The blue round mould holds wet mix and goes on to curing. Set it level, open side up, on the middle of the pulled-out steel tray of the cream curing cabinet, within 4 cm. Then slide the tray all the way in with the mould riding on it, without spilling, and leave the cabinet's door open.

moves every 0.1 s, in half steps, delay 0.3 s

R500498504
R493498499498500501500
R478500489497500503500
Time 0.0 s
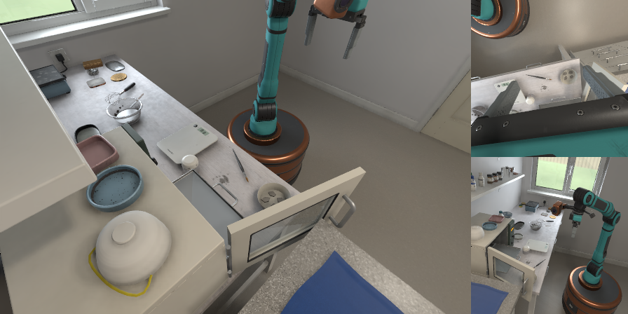C548 R559564407500600500568500427110

R454504471494500507500
R425508453489500511500
R399512438486500514500
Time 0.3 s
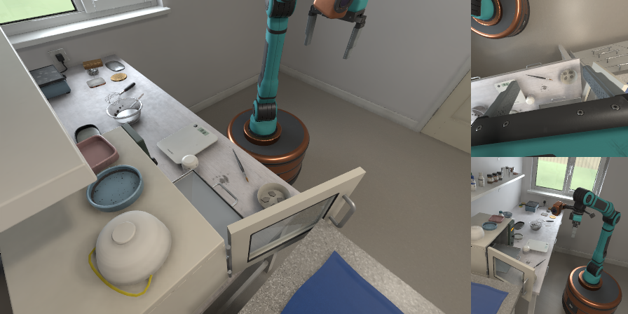C548 R559564407500600500568500427110

R384514428483500518500
R376514423480500521500
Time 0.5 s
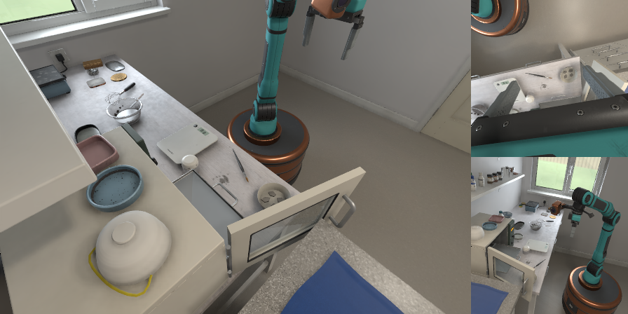C548 R557564405499600499568500427110

R372514420479500524500
R372514420478500524500
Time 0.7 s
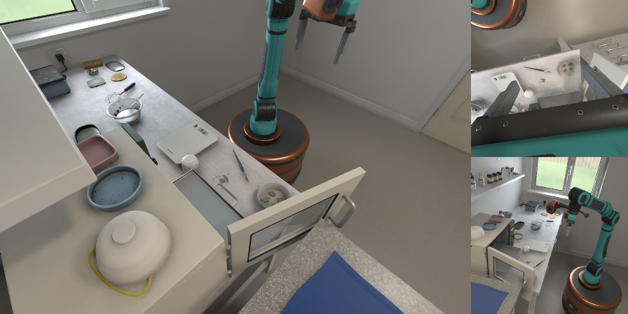C548 R552565402497600497568500427110

R371514421478500524500
R371512421476500525500
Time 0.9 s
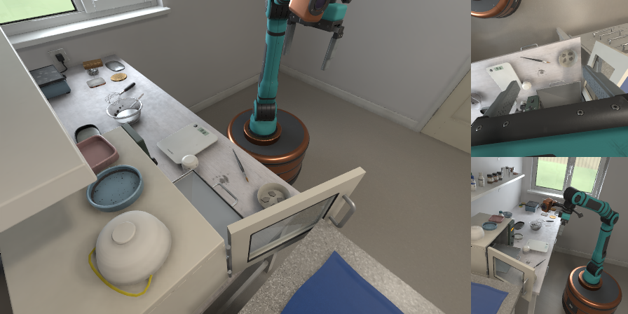C548 R540566394491599491568500427110

R370512419476500527500
R372512419476500527500
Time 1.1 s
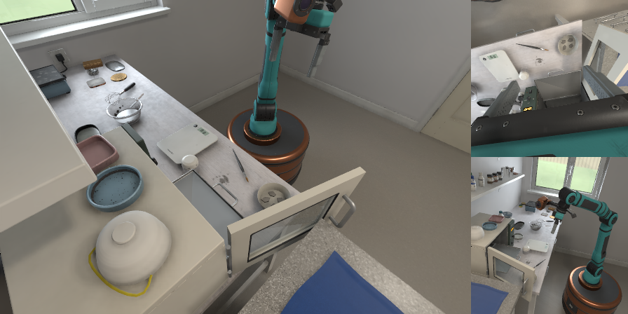C548 R533567389486598487568500427110

R372512419476500527500
R372510420476500525500
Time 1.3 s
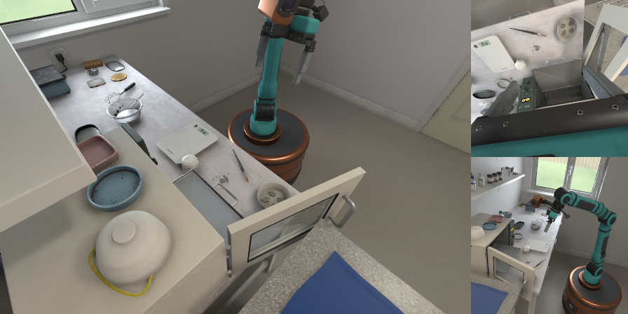C548 R520569381479596480568500427110

R371510421476500525500
R371510421476500525500
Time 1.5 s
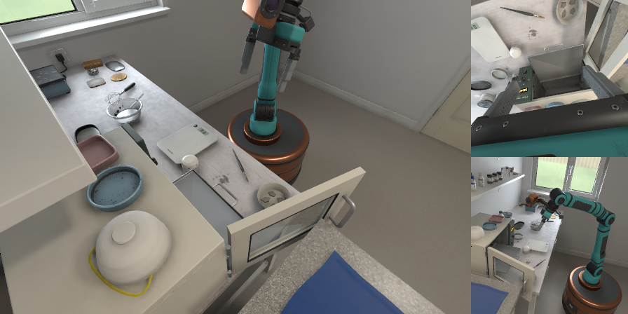C548 R510570375472593474568500427110

R372510420476500527500
R372512419478500526500
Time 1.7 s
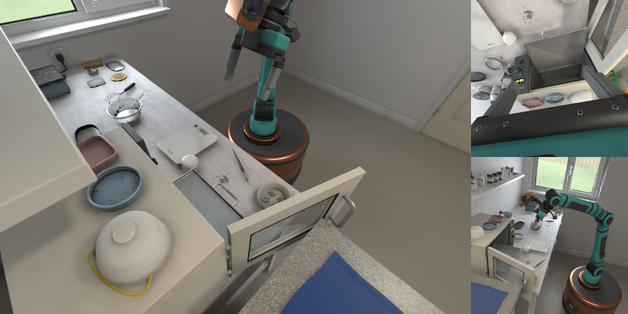C548 R500571368466589469568500427110

R374512420478500524500
R376518419479500522500
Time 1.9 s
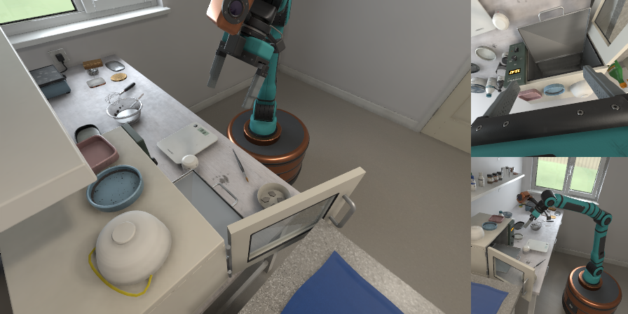C548 R493572363462586465568500427110

R379522420479500522500
R385532420482500518500
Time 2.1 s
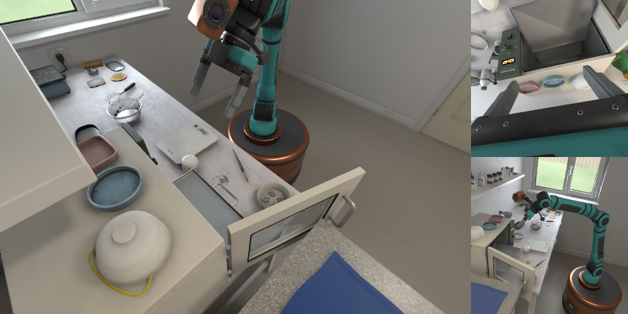C548 R480573355455579459568500427110

R390540422485500517500
R409542431489500511500
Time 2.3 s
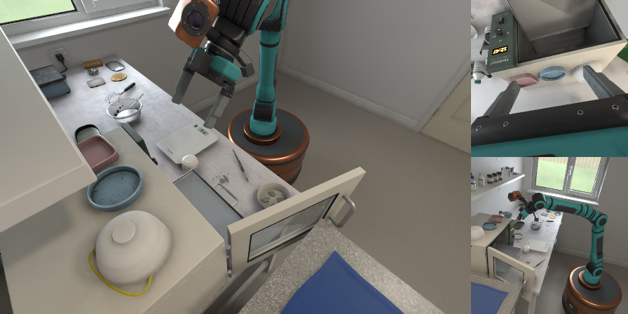C548 R473575350452576456568500427110

R431536448
R457522470
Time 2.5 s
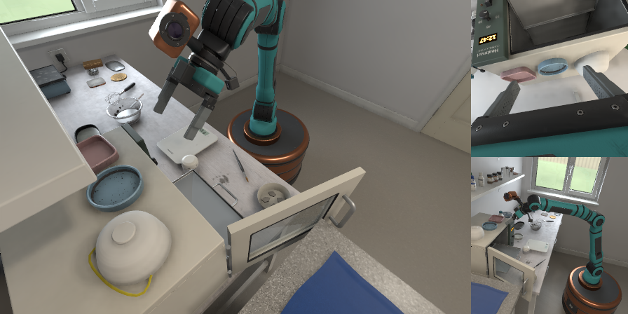C548 R461577342447569451568500427110

R479510485
hold
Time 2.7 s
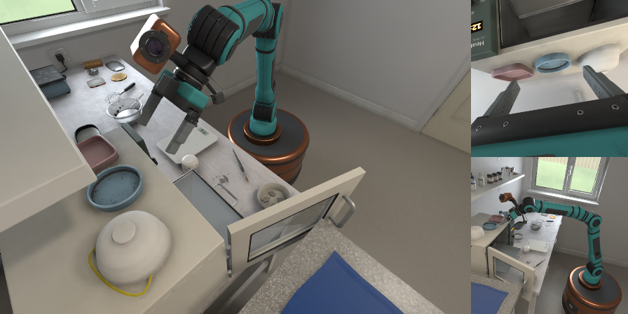C548 R455580337445567449568500427110

hold
hold
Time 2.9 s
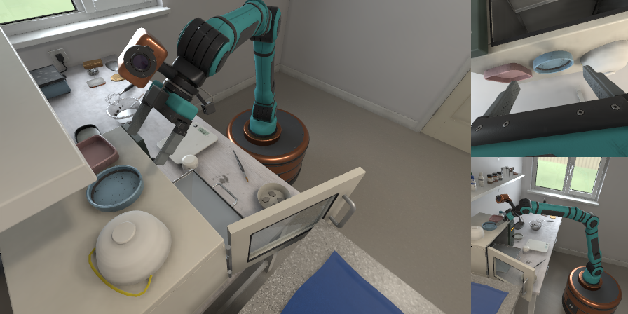C548 R449583333444565448568500427110

hold
hold
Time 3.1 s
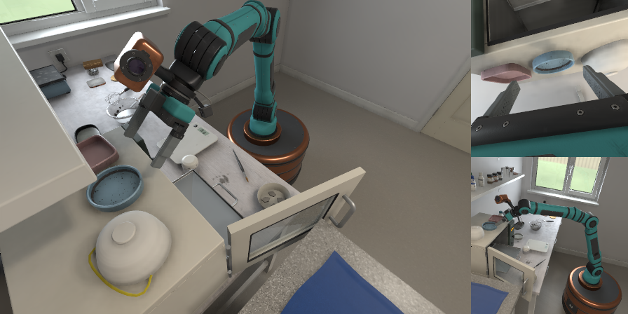C548 R448584332444565448568500427110

hold
hold
R500494506
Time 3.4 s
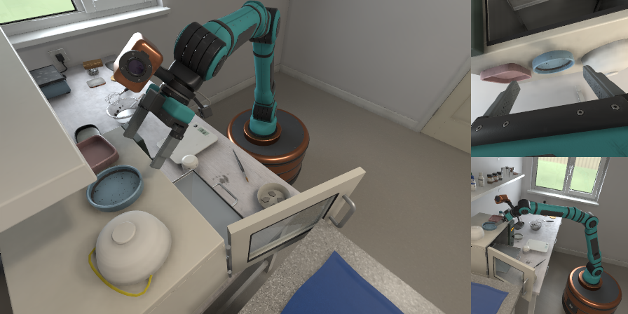C548 R447584331444565448568500427110

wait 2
R497502499
R490512491
R480528478
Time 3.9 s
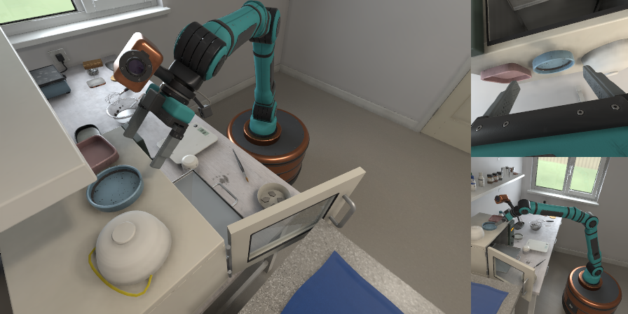C548 R447584332444565448568500427110

R471540466
R464548461
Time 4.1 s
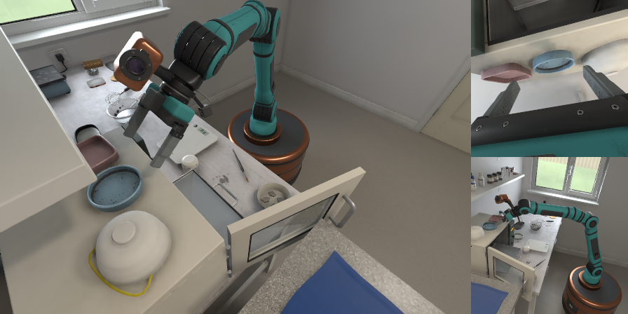C548 R447584332444565448568500427110

R461546458
R462536459
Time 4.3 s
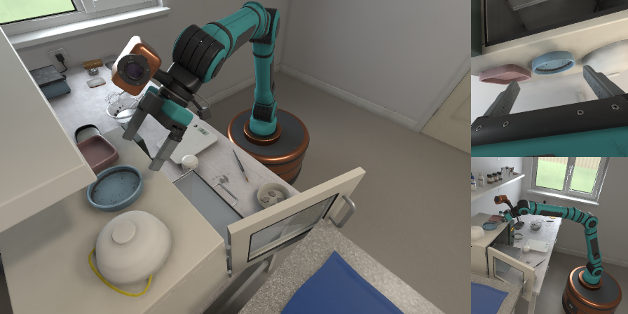C548 R446586330444565448568500427110

R463526461
R467516466
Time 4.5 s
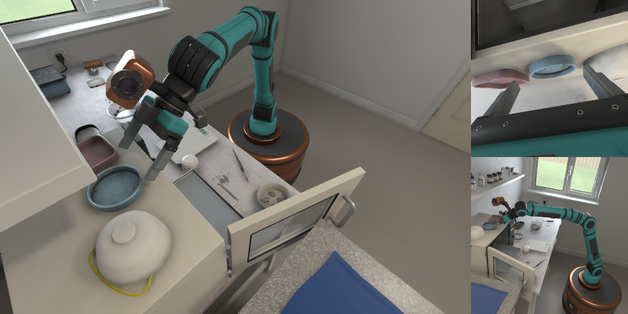C548 R444590327444565448568500427110

R472508473
R476502479
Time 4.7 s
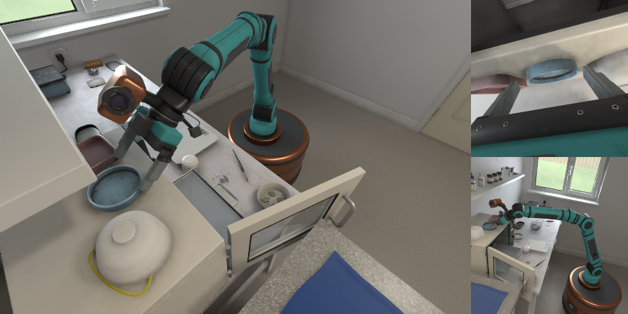C548 R440594323444565448568500427110

R478498483
hold
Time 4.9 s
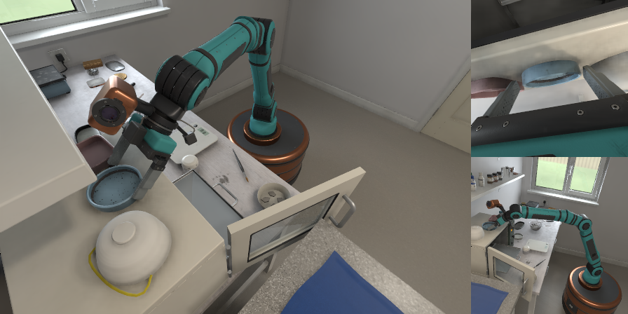C548 R438595320444565448568500427110

hold
R498496501498500501500
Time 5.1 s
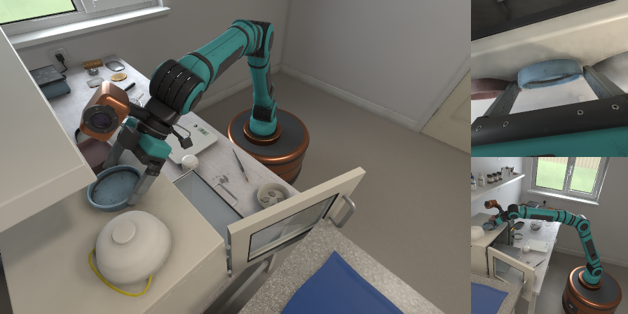C548 R436596318444565448568500427110

hold
R499498503498500501497
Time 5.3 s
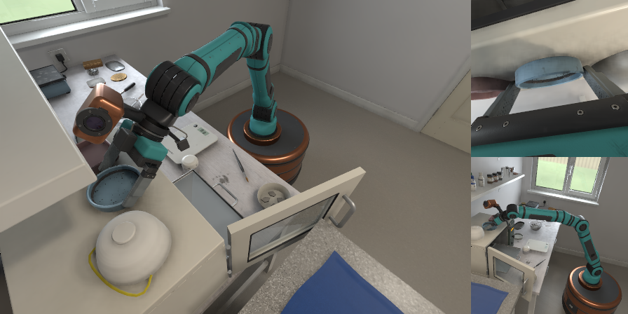C548 R434596317444565448568500427110

R499498503
hold
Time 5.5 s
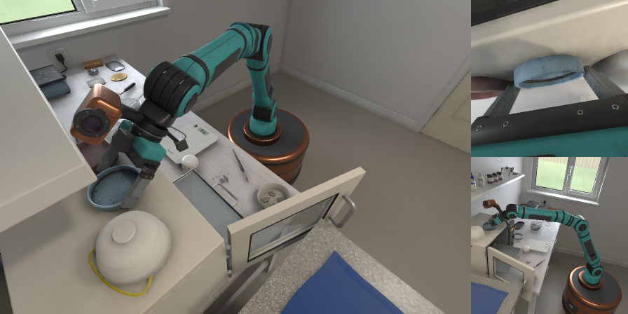C548 R434596317444564448568500427110

R499498503500500500497
hold
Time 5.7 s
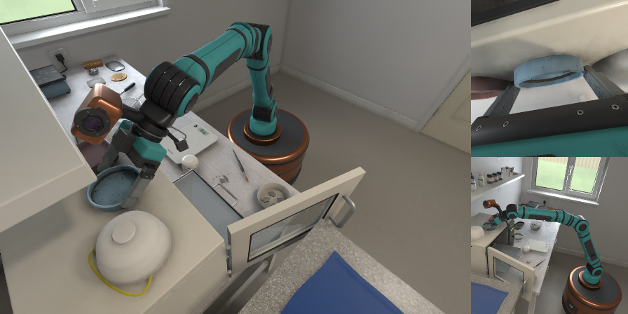C548 R434596317444564448568500427108

hold
hold
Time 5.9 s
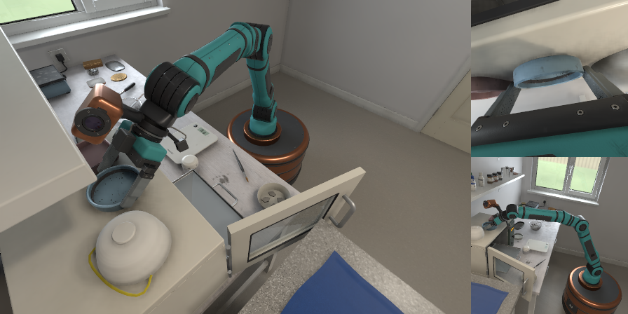C548 R434596316444564448568500427107

hold
hold
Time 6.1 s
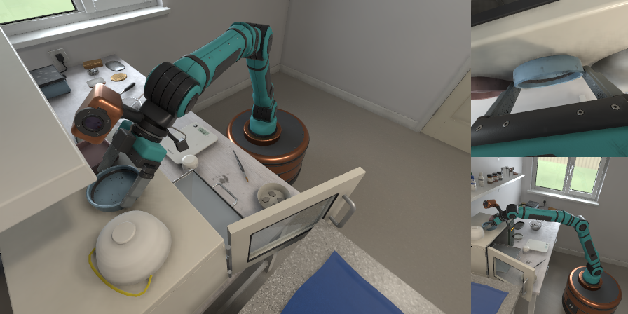C548 R434596316444564448568500427107

R505488507
R512478514
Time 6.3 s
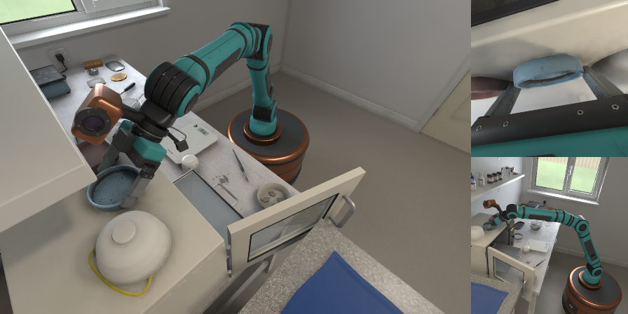C548 R434596316444564448568500427107

R528466527
R547460546
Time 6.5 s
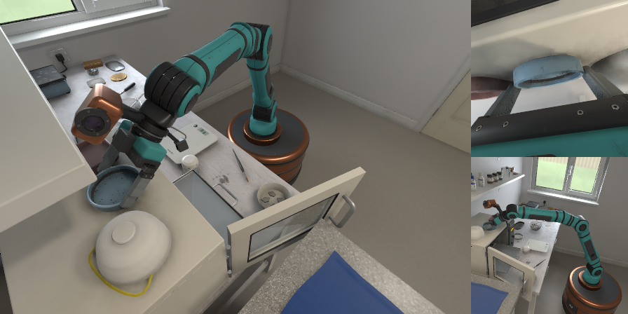C548 R434596316444564448568500427107

R569466563
R587476577
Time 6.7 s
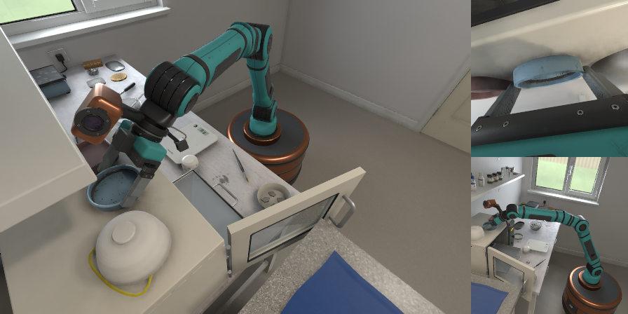C548 R434596317444564448568500427107

R600486587
R607492592
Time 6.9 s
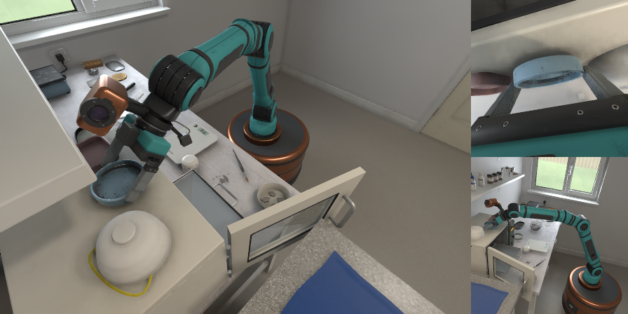C548 R437593319444564448568500427107

R607498592
R603506588
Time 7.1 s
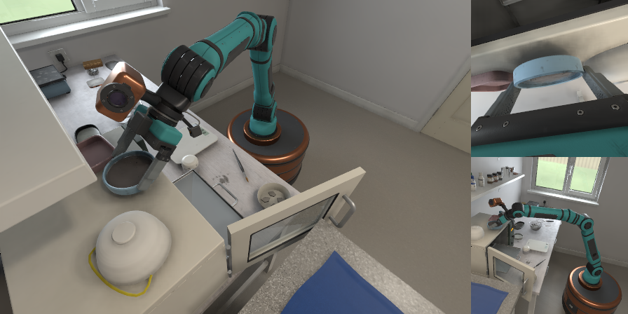C548 R443591325444564448568500427107

R589520570
R572536550
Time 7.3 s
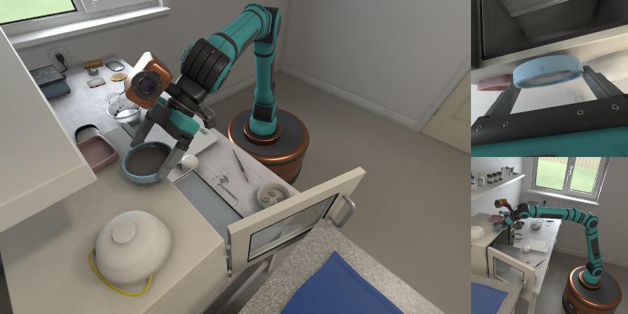C548 R452590331443564448568500427107

R550560523
R532584500
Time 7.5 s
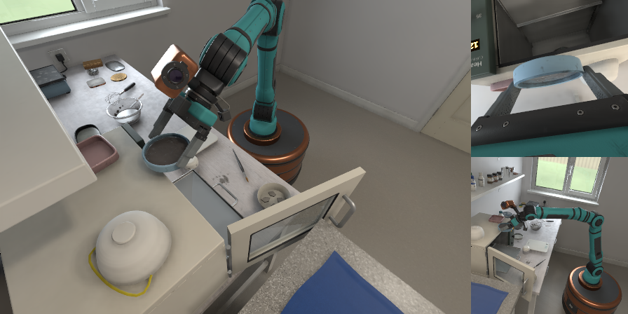C548 R460591338443564447568500427107

R514604477
R504618462
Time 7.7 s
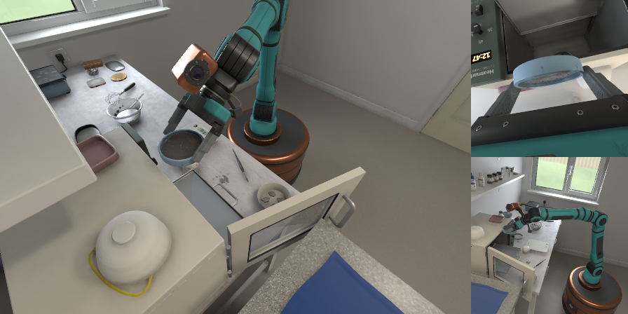C548 R466593343443564447568500427107

R496626454
R495628450
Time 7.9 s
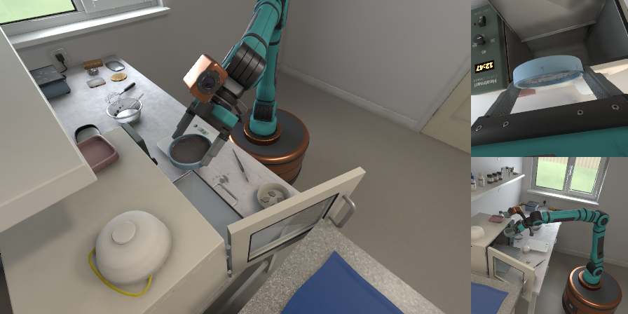C548 R469597344444564447568500427107

R492630449
R493628451
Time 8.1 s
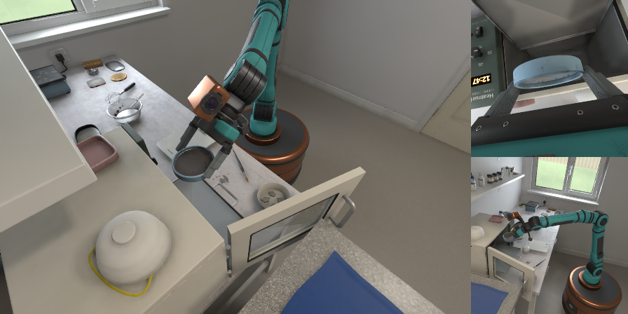C548 R470608341444564448568500427107

R493622457
R496610465
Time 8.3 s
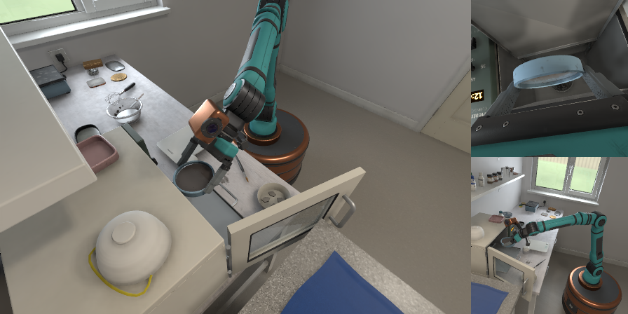C548 R469619336444564448568500427107

R497588477
R499562487
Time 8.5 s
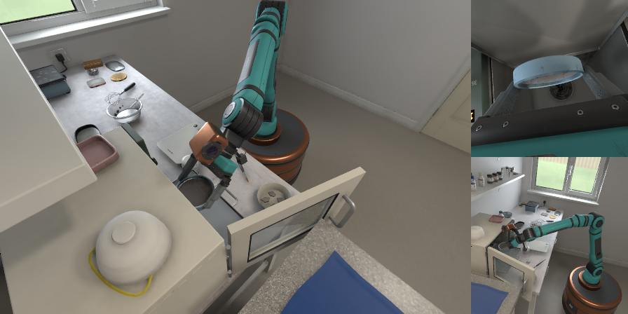C548 R469627333444564448568500427107

R500538496
R500524500
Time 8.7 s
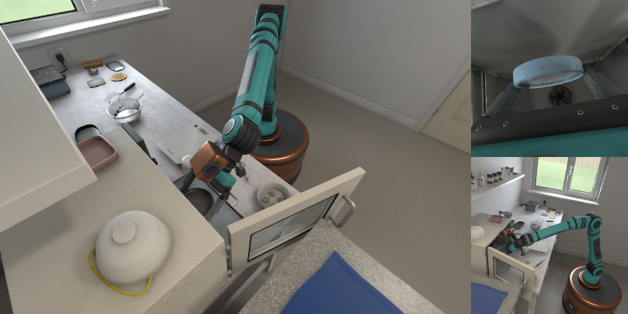C548 R468639329444564448568500427107

hold
hold
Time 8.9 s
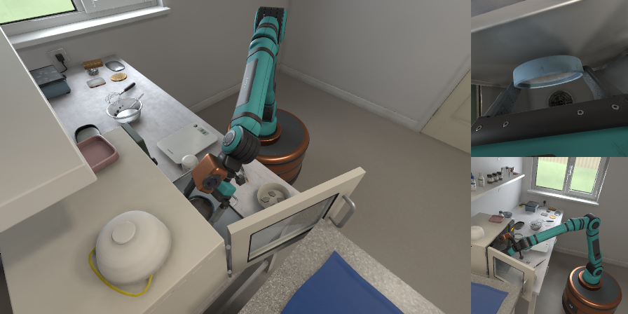C548 R468645327444564448568500427107

hold
hold
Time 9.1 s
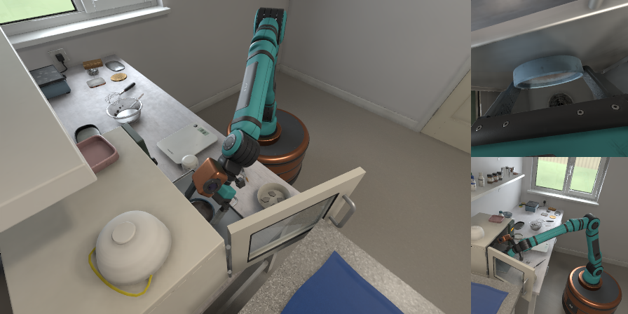C548 R468647327444564448568500427107

R501500502500500500505
R502498504
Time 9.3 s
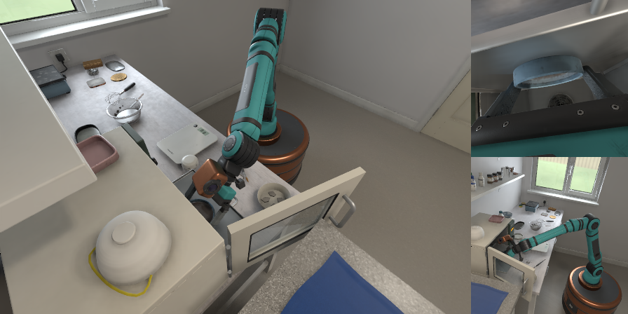C548 R468648327444564448568500427107

R508490510
R517478521
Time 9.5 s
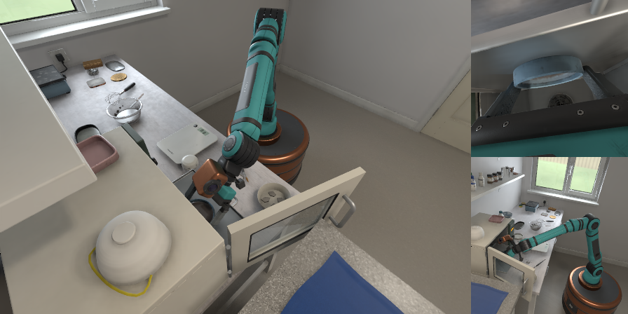C548 R468648327444564448568500427107

R537466537
R554460553
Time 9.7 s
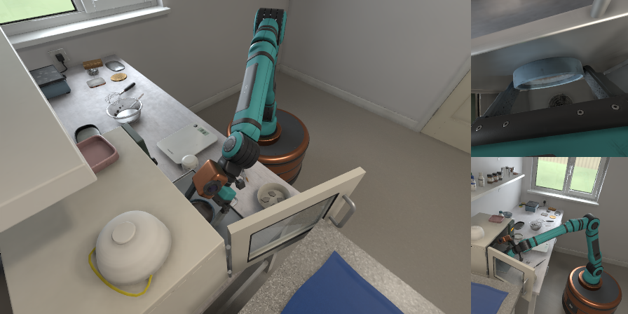C548 R468648327444564448568500427110

R572460570499500503500
R582468579496500506460
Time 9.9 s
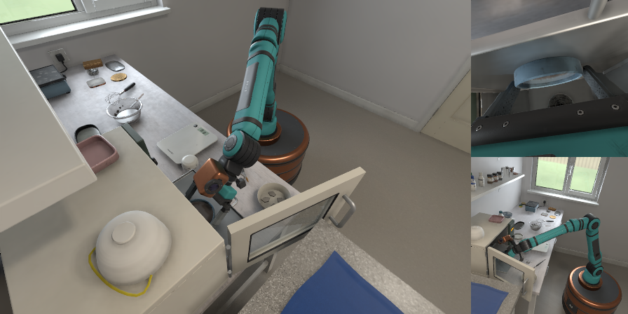C548 R469647328444564448568500427110

R588476583492500507460
R586484584491500510460
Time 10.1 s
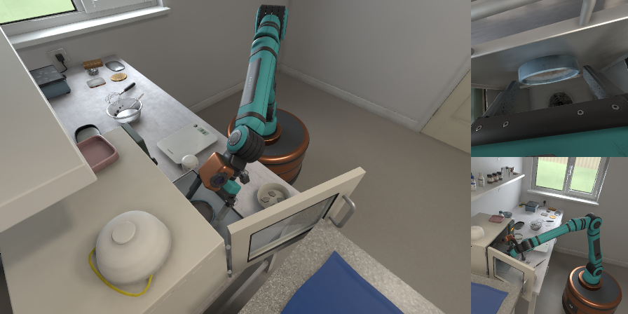C548 R472646330444564448568500427110

R579494578490500508460
R568506567492500507460
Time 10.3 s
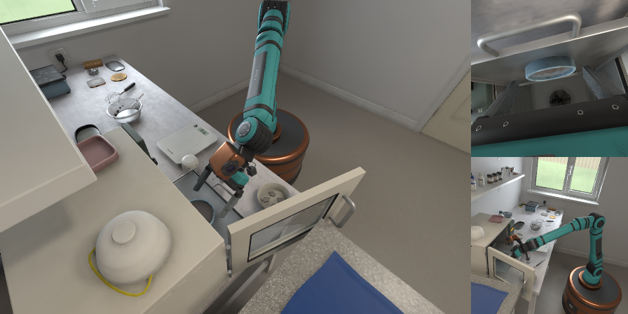C548 R477642335443563447568500427109

R552524552494500507461
R537540537494500507500
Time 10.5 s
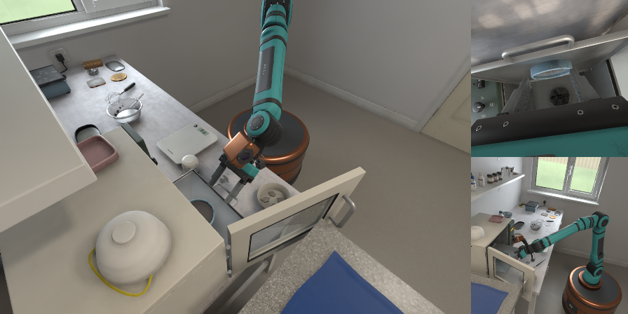C548 R486641343441560446568500427059

R520546522496500506500
R509542511
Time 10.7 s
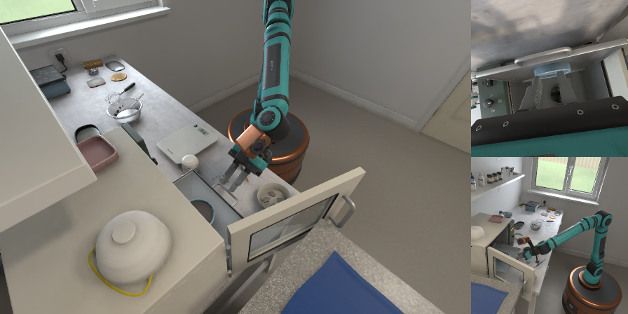C548 R492641349440557444568500427019

R504528505
R501514502498500501500
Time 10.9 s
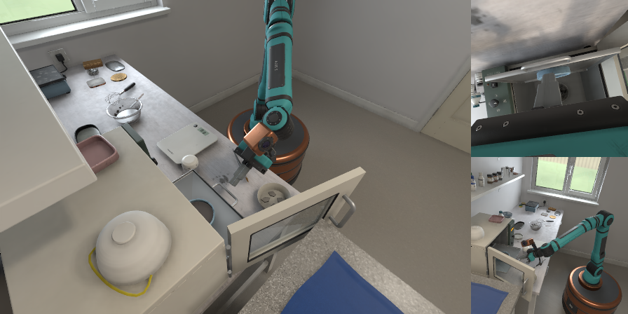C548 R495643352439555443568500427000

hold
hold
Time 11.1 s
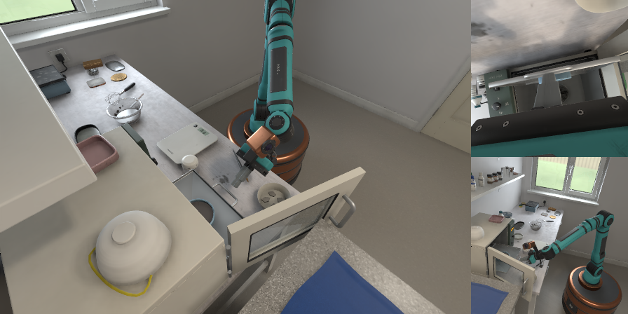C548 R496647353438553443568500427000

hold
hold
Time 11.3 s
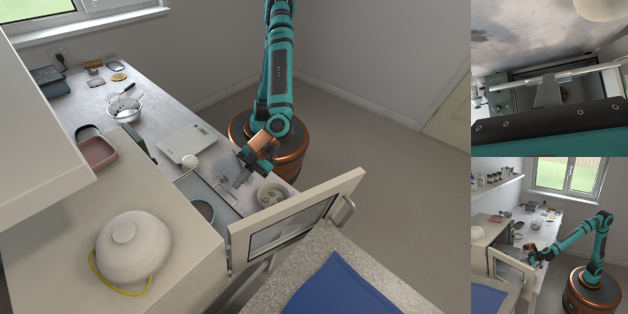C548 R496649353438553443568500427000

R495496498
R491496493
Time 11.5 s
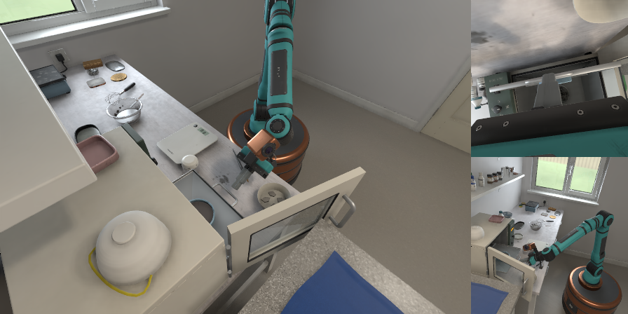C548 R496650353438553442568500427000

R484496487
R477498481
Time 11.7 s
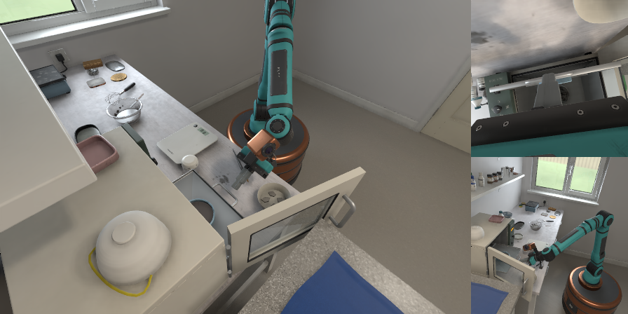C548 R496650353438553442568500427000

R470496473
R460496467
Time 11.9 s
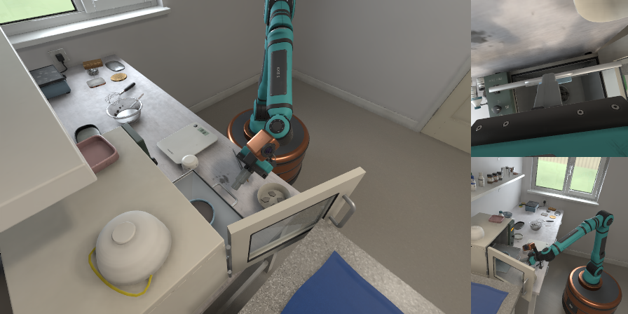C548 R496649353438553442568500427000

R450496456
R439496447
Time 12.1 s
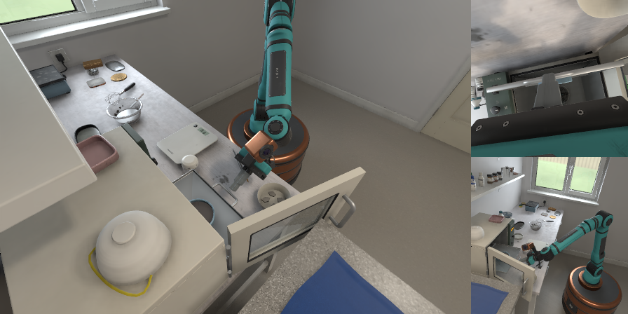C548 R494650351438553442568500427000

R432498439
R429498438
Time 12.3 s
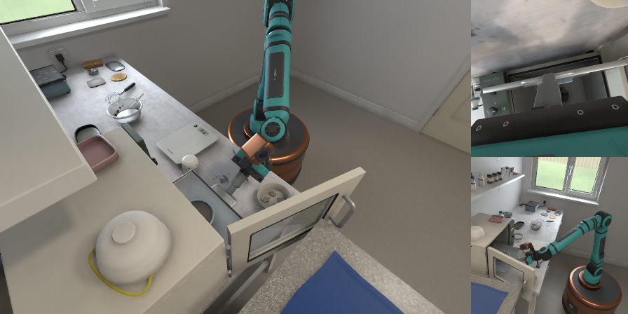C548 R492650348438553442568500427000

R429498436
R429498436
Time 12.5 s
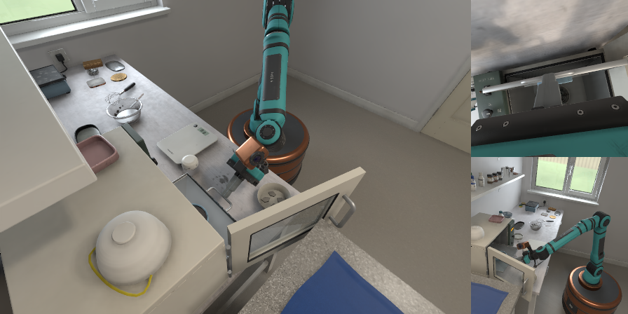C548 R487649344438553442568500427000

R429498436
R431498437
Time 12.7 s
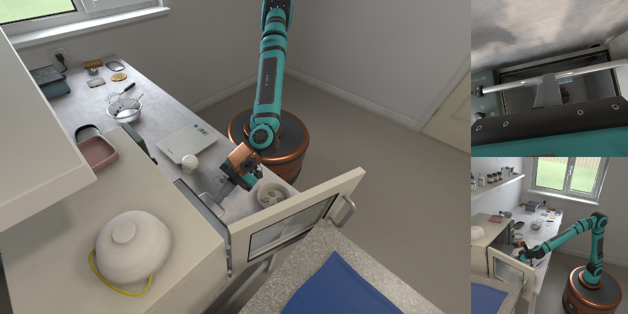C548 R483649341438553442568500427000

R438496443
R445496451
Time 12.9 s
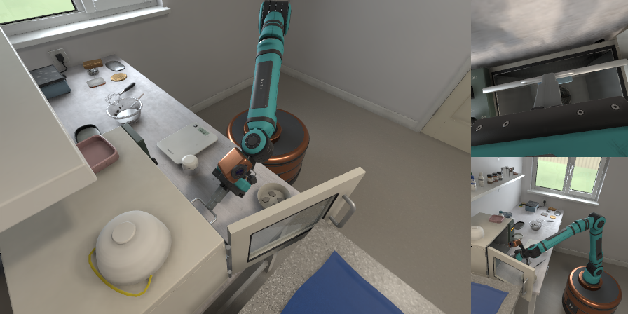C548 R476650334438553442568500427000

R459496463
R470496473
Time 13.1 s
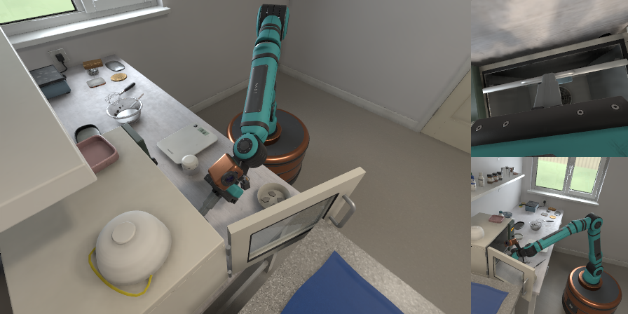C548 R471650329438553442568500427000

R481496484
R487496488
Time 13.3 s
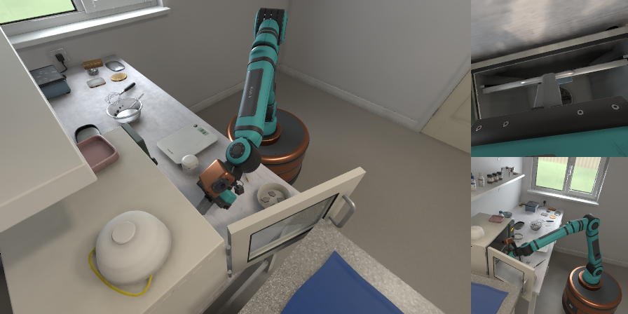C548 R467650326438553442568500427000

hold
hold
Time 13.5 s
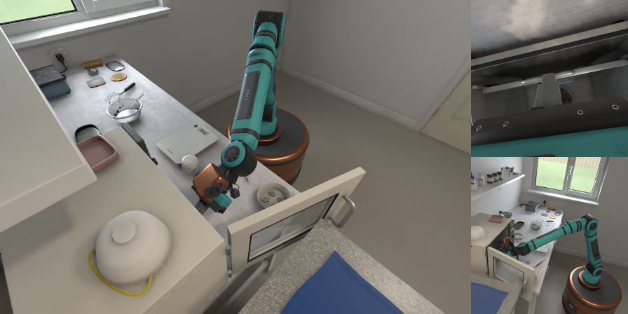C548 R463650322438553442568500427000

hold
R505496507
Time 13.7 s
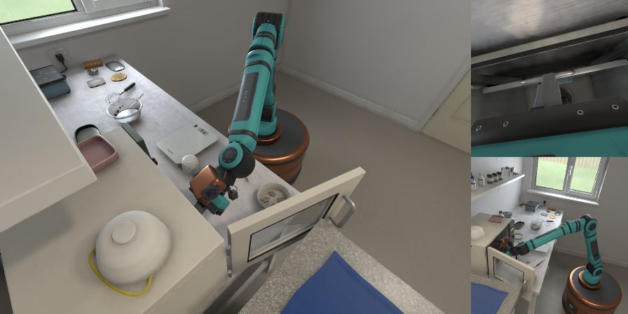C548 R462650321438553442568500427000

R516492517500500500540
R537486537500500500540
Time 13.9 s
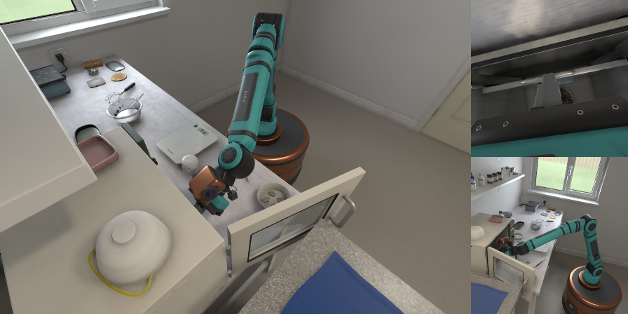C548 R462649321438553442568500427000

R557476555500500500540
R571470568500500500540
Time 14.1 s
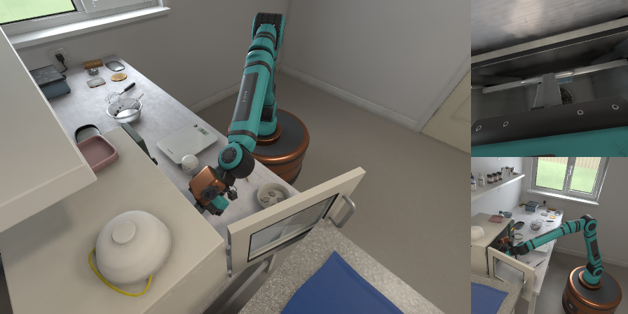C548 R462649321438553442568500427000

R575464573500500500540
R573462574500500500540
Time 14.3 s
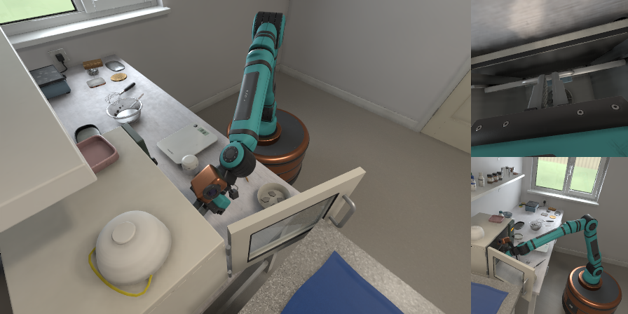C548 R464649322438553442568500427021

R572460570500500500530
R558464558
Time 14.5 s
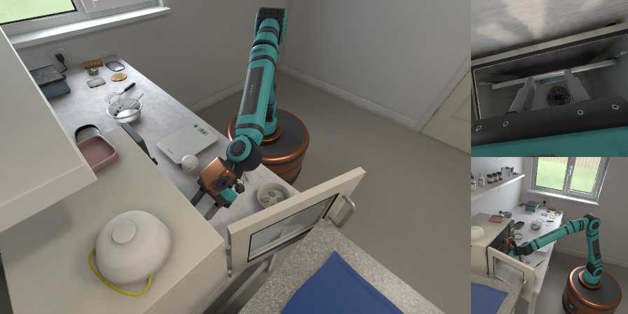C548 R467648326438553442568500427050

R543472543
R525482524
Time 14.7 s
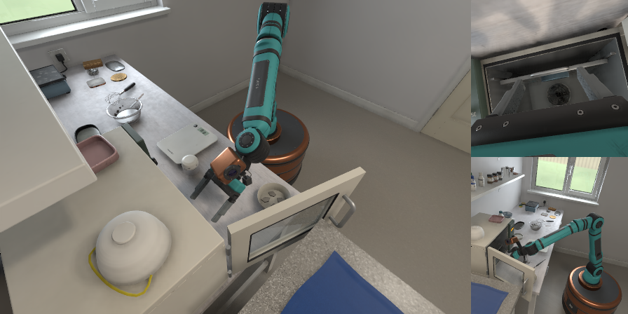C548 R475644333438553442568500427100

hold
hold
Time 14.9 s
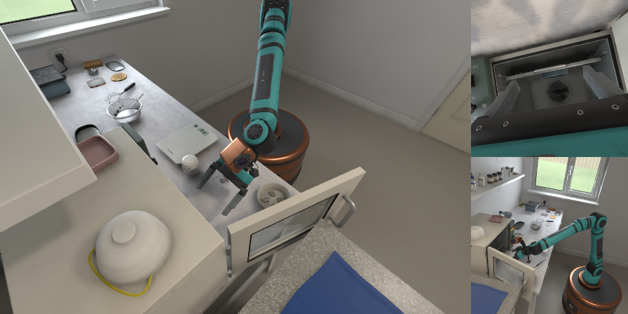C548 R480641338438553442568500427110

hold
hold
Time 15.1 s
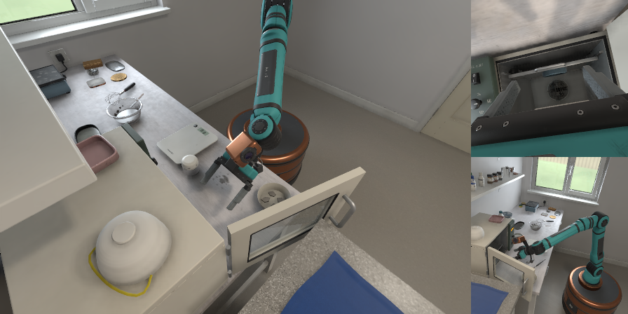C548 R483640340438553442568500427110

hold
hold
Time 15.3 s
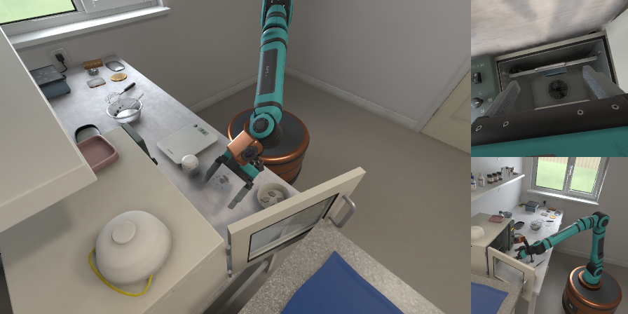C548 R483640341438553442568500427110

hold
hold
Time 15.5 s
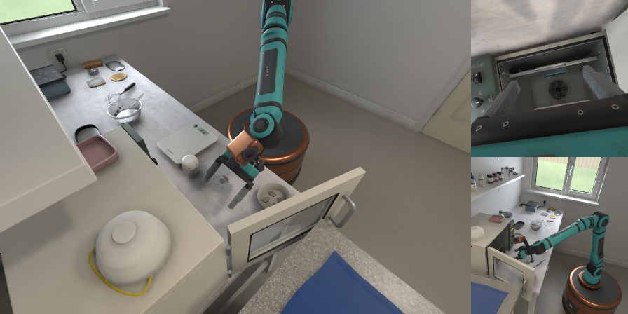C548 R483640341438553442568500427110

hold
hold
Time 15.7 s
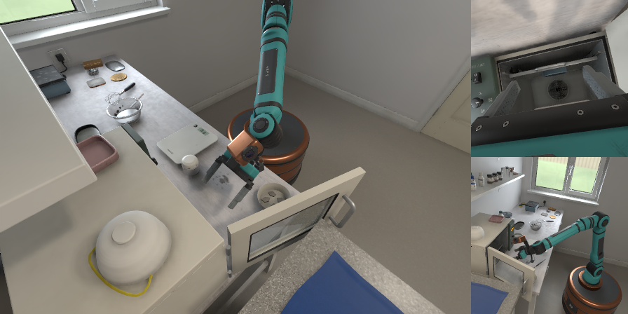C548 R483640341438553442568500427110

hold
hold
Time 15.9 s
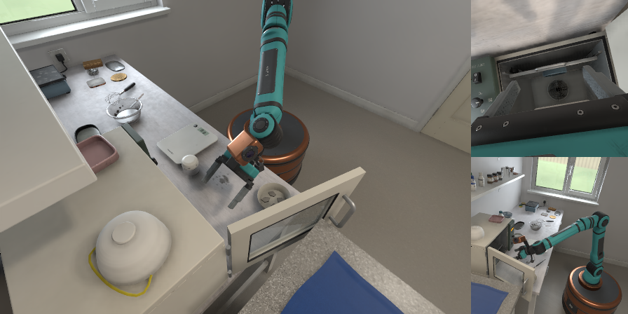C548 R483640341438553442568500427110

hold
hold
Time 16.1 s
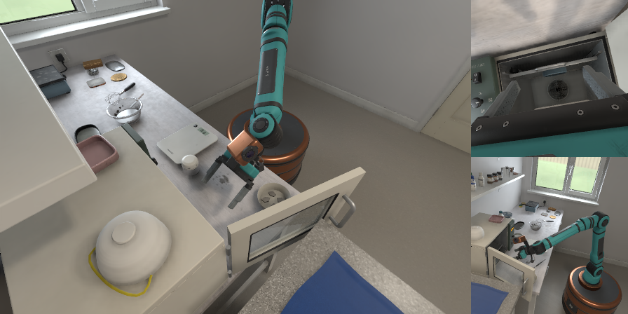C548 R483640341438553442568500427110

hold
hold
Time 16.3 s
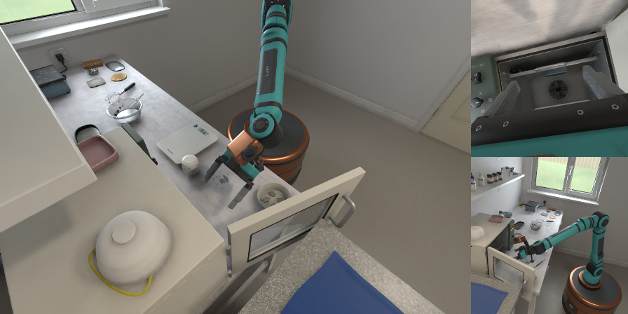C548 R483640341438553442568500427110

hold
hold
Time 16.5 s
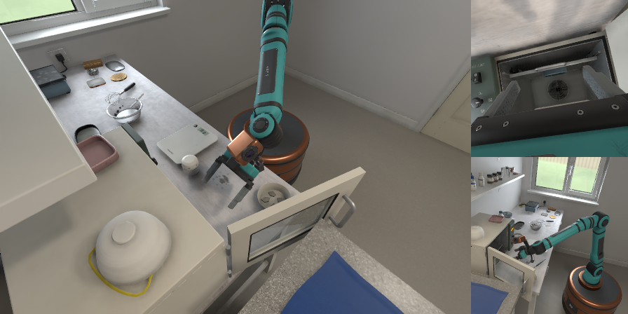C548 R483640341438553442568500427110

done
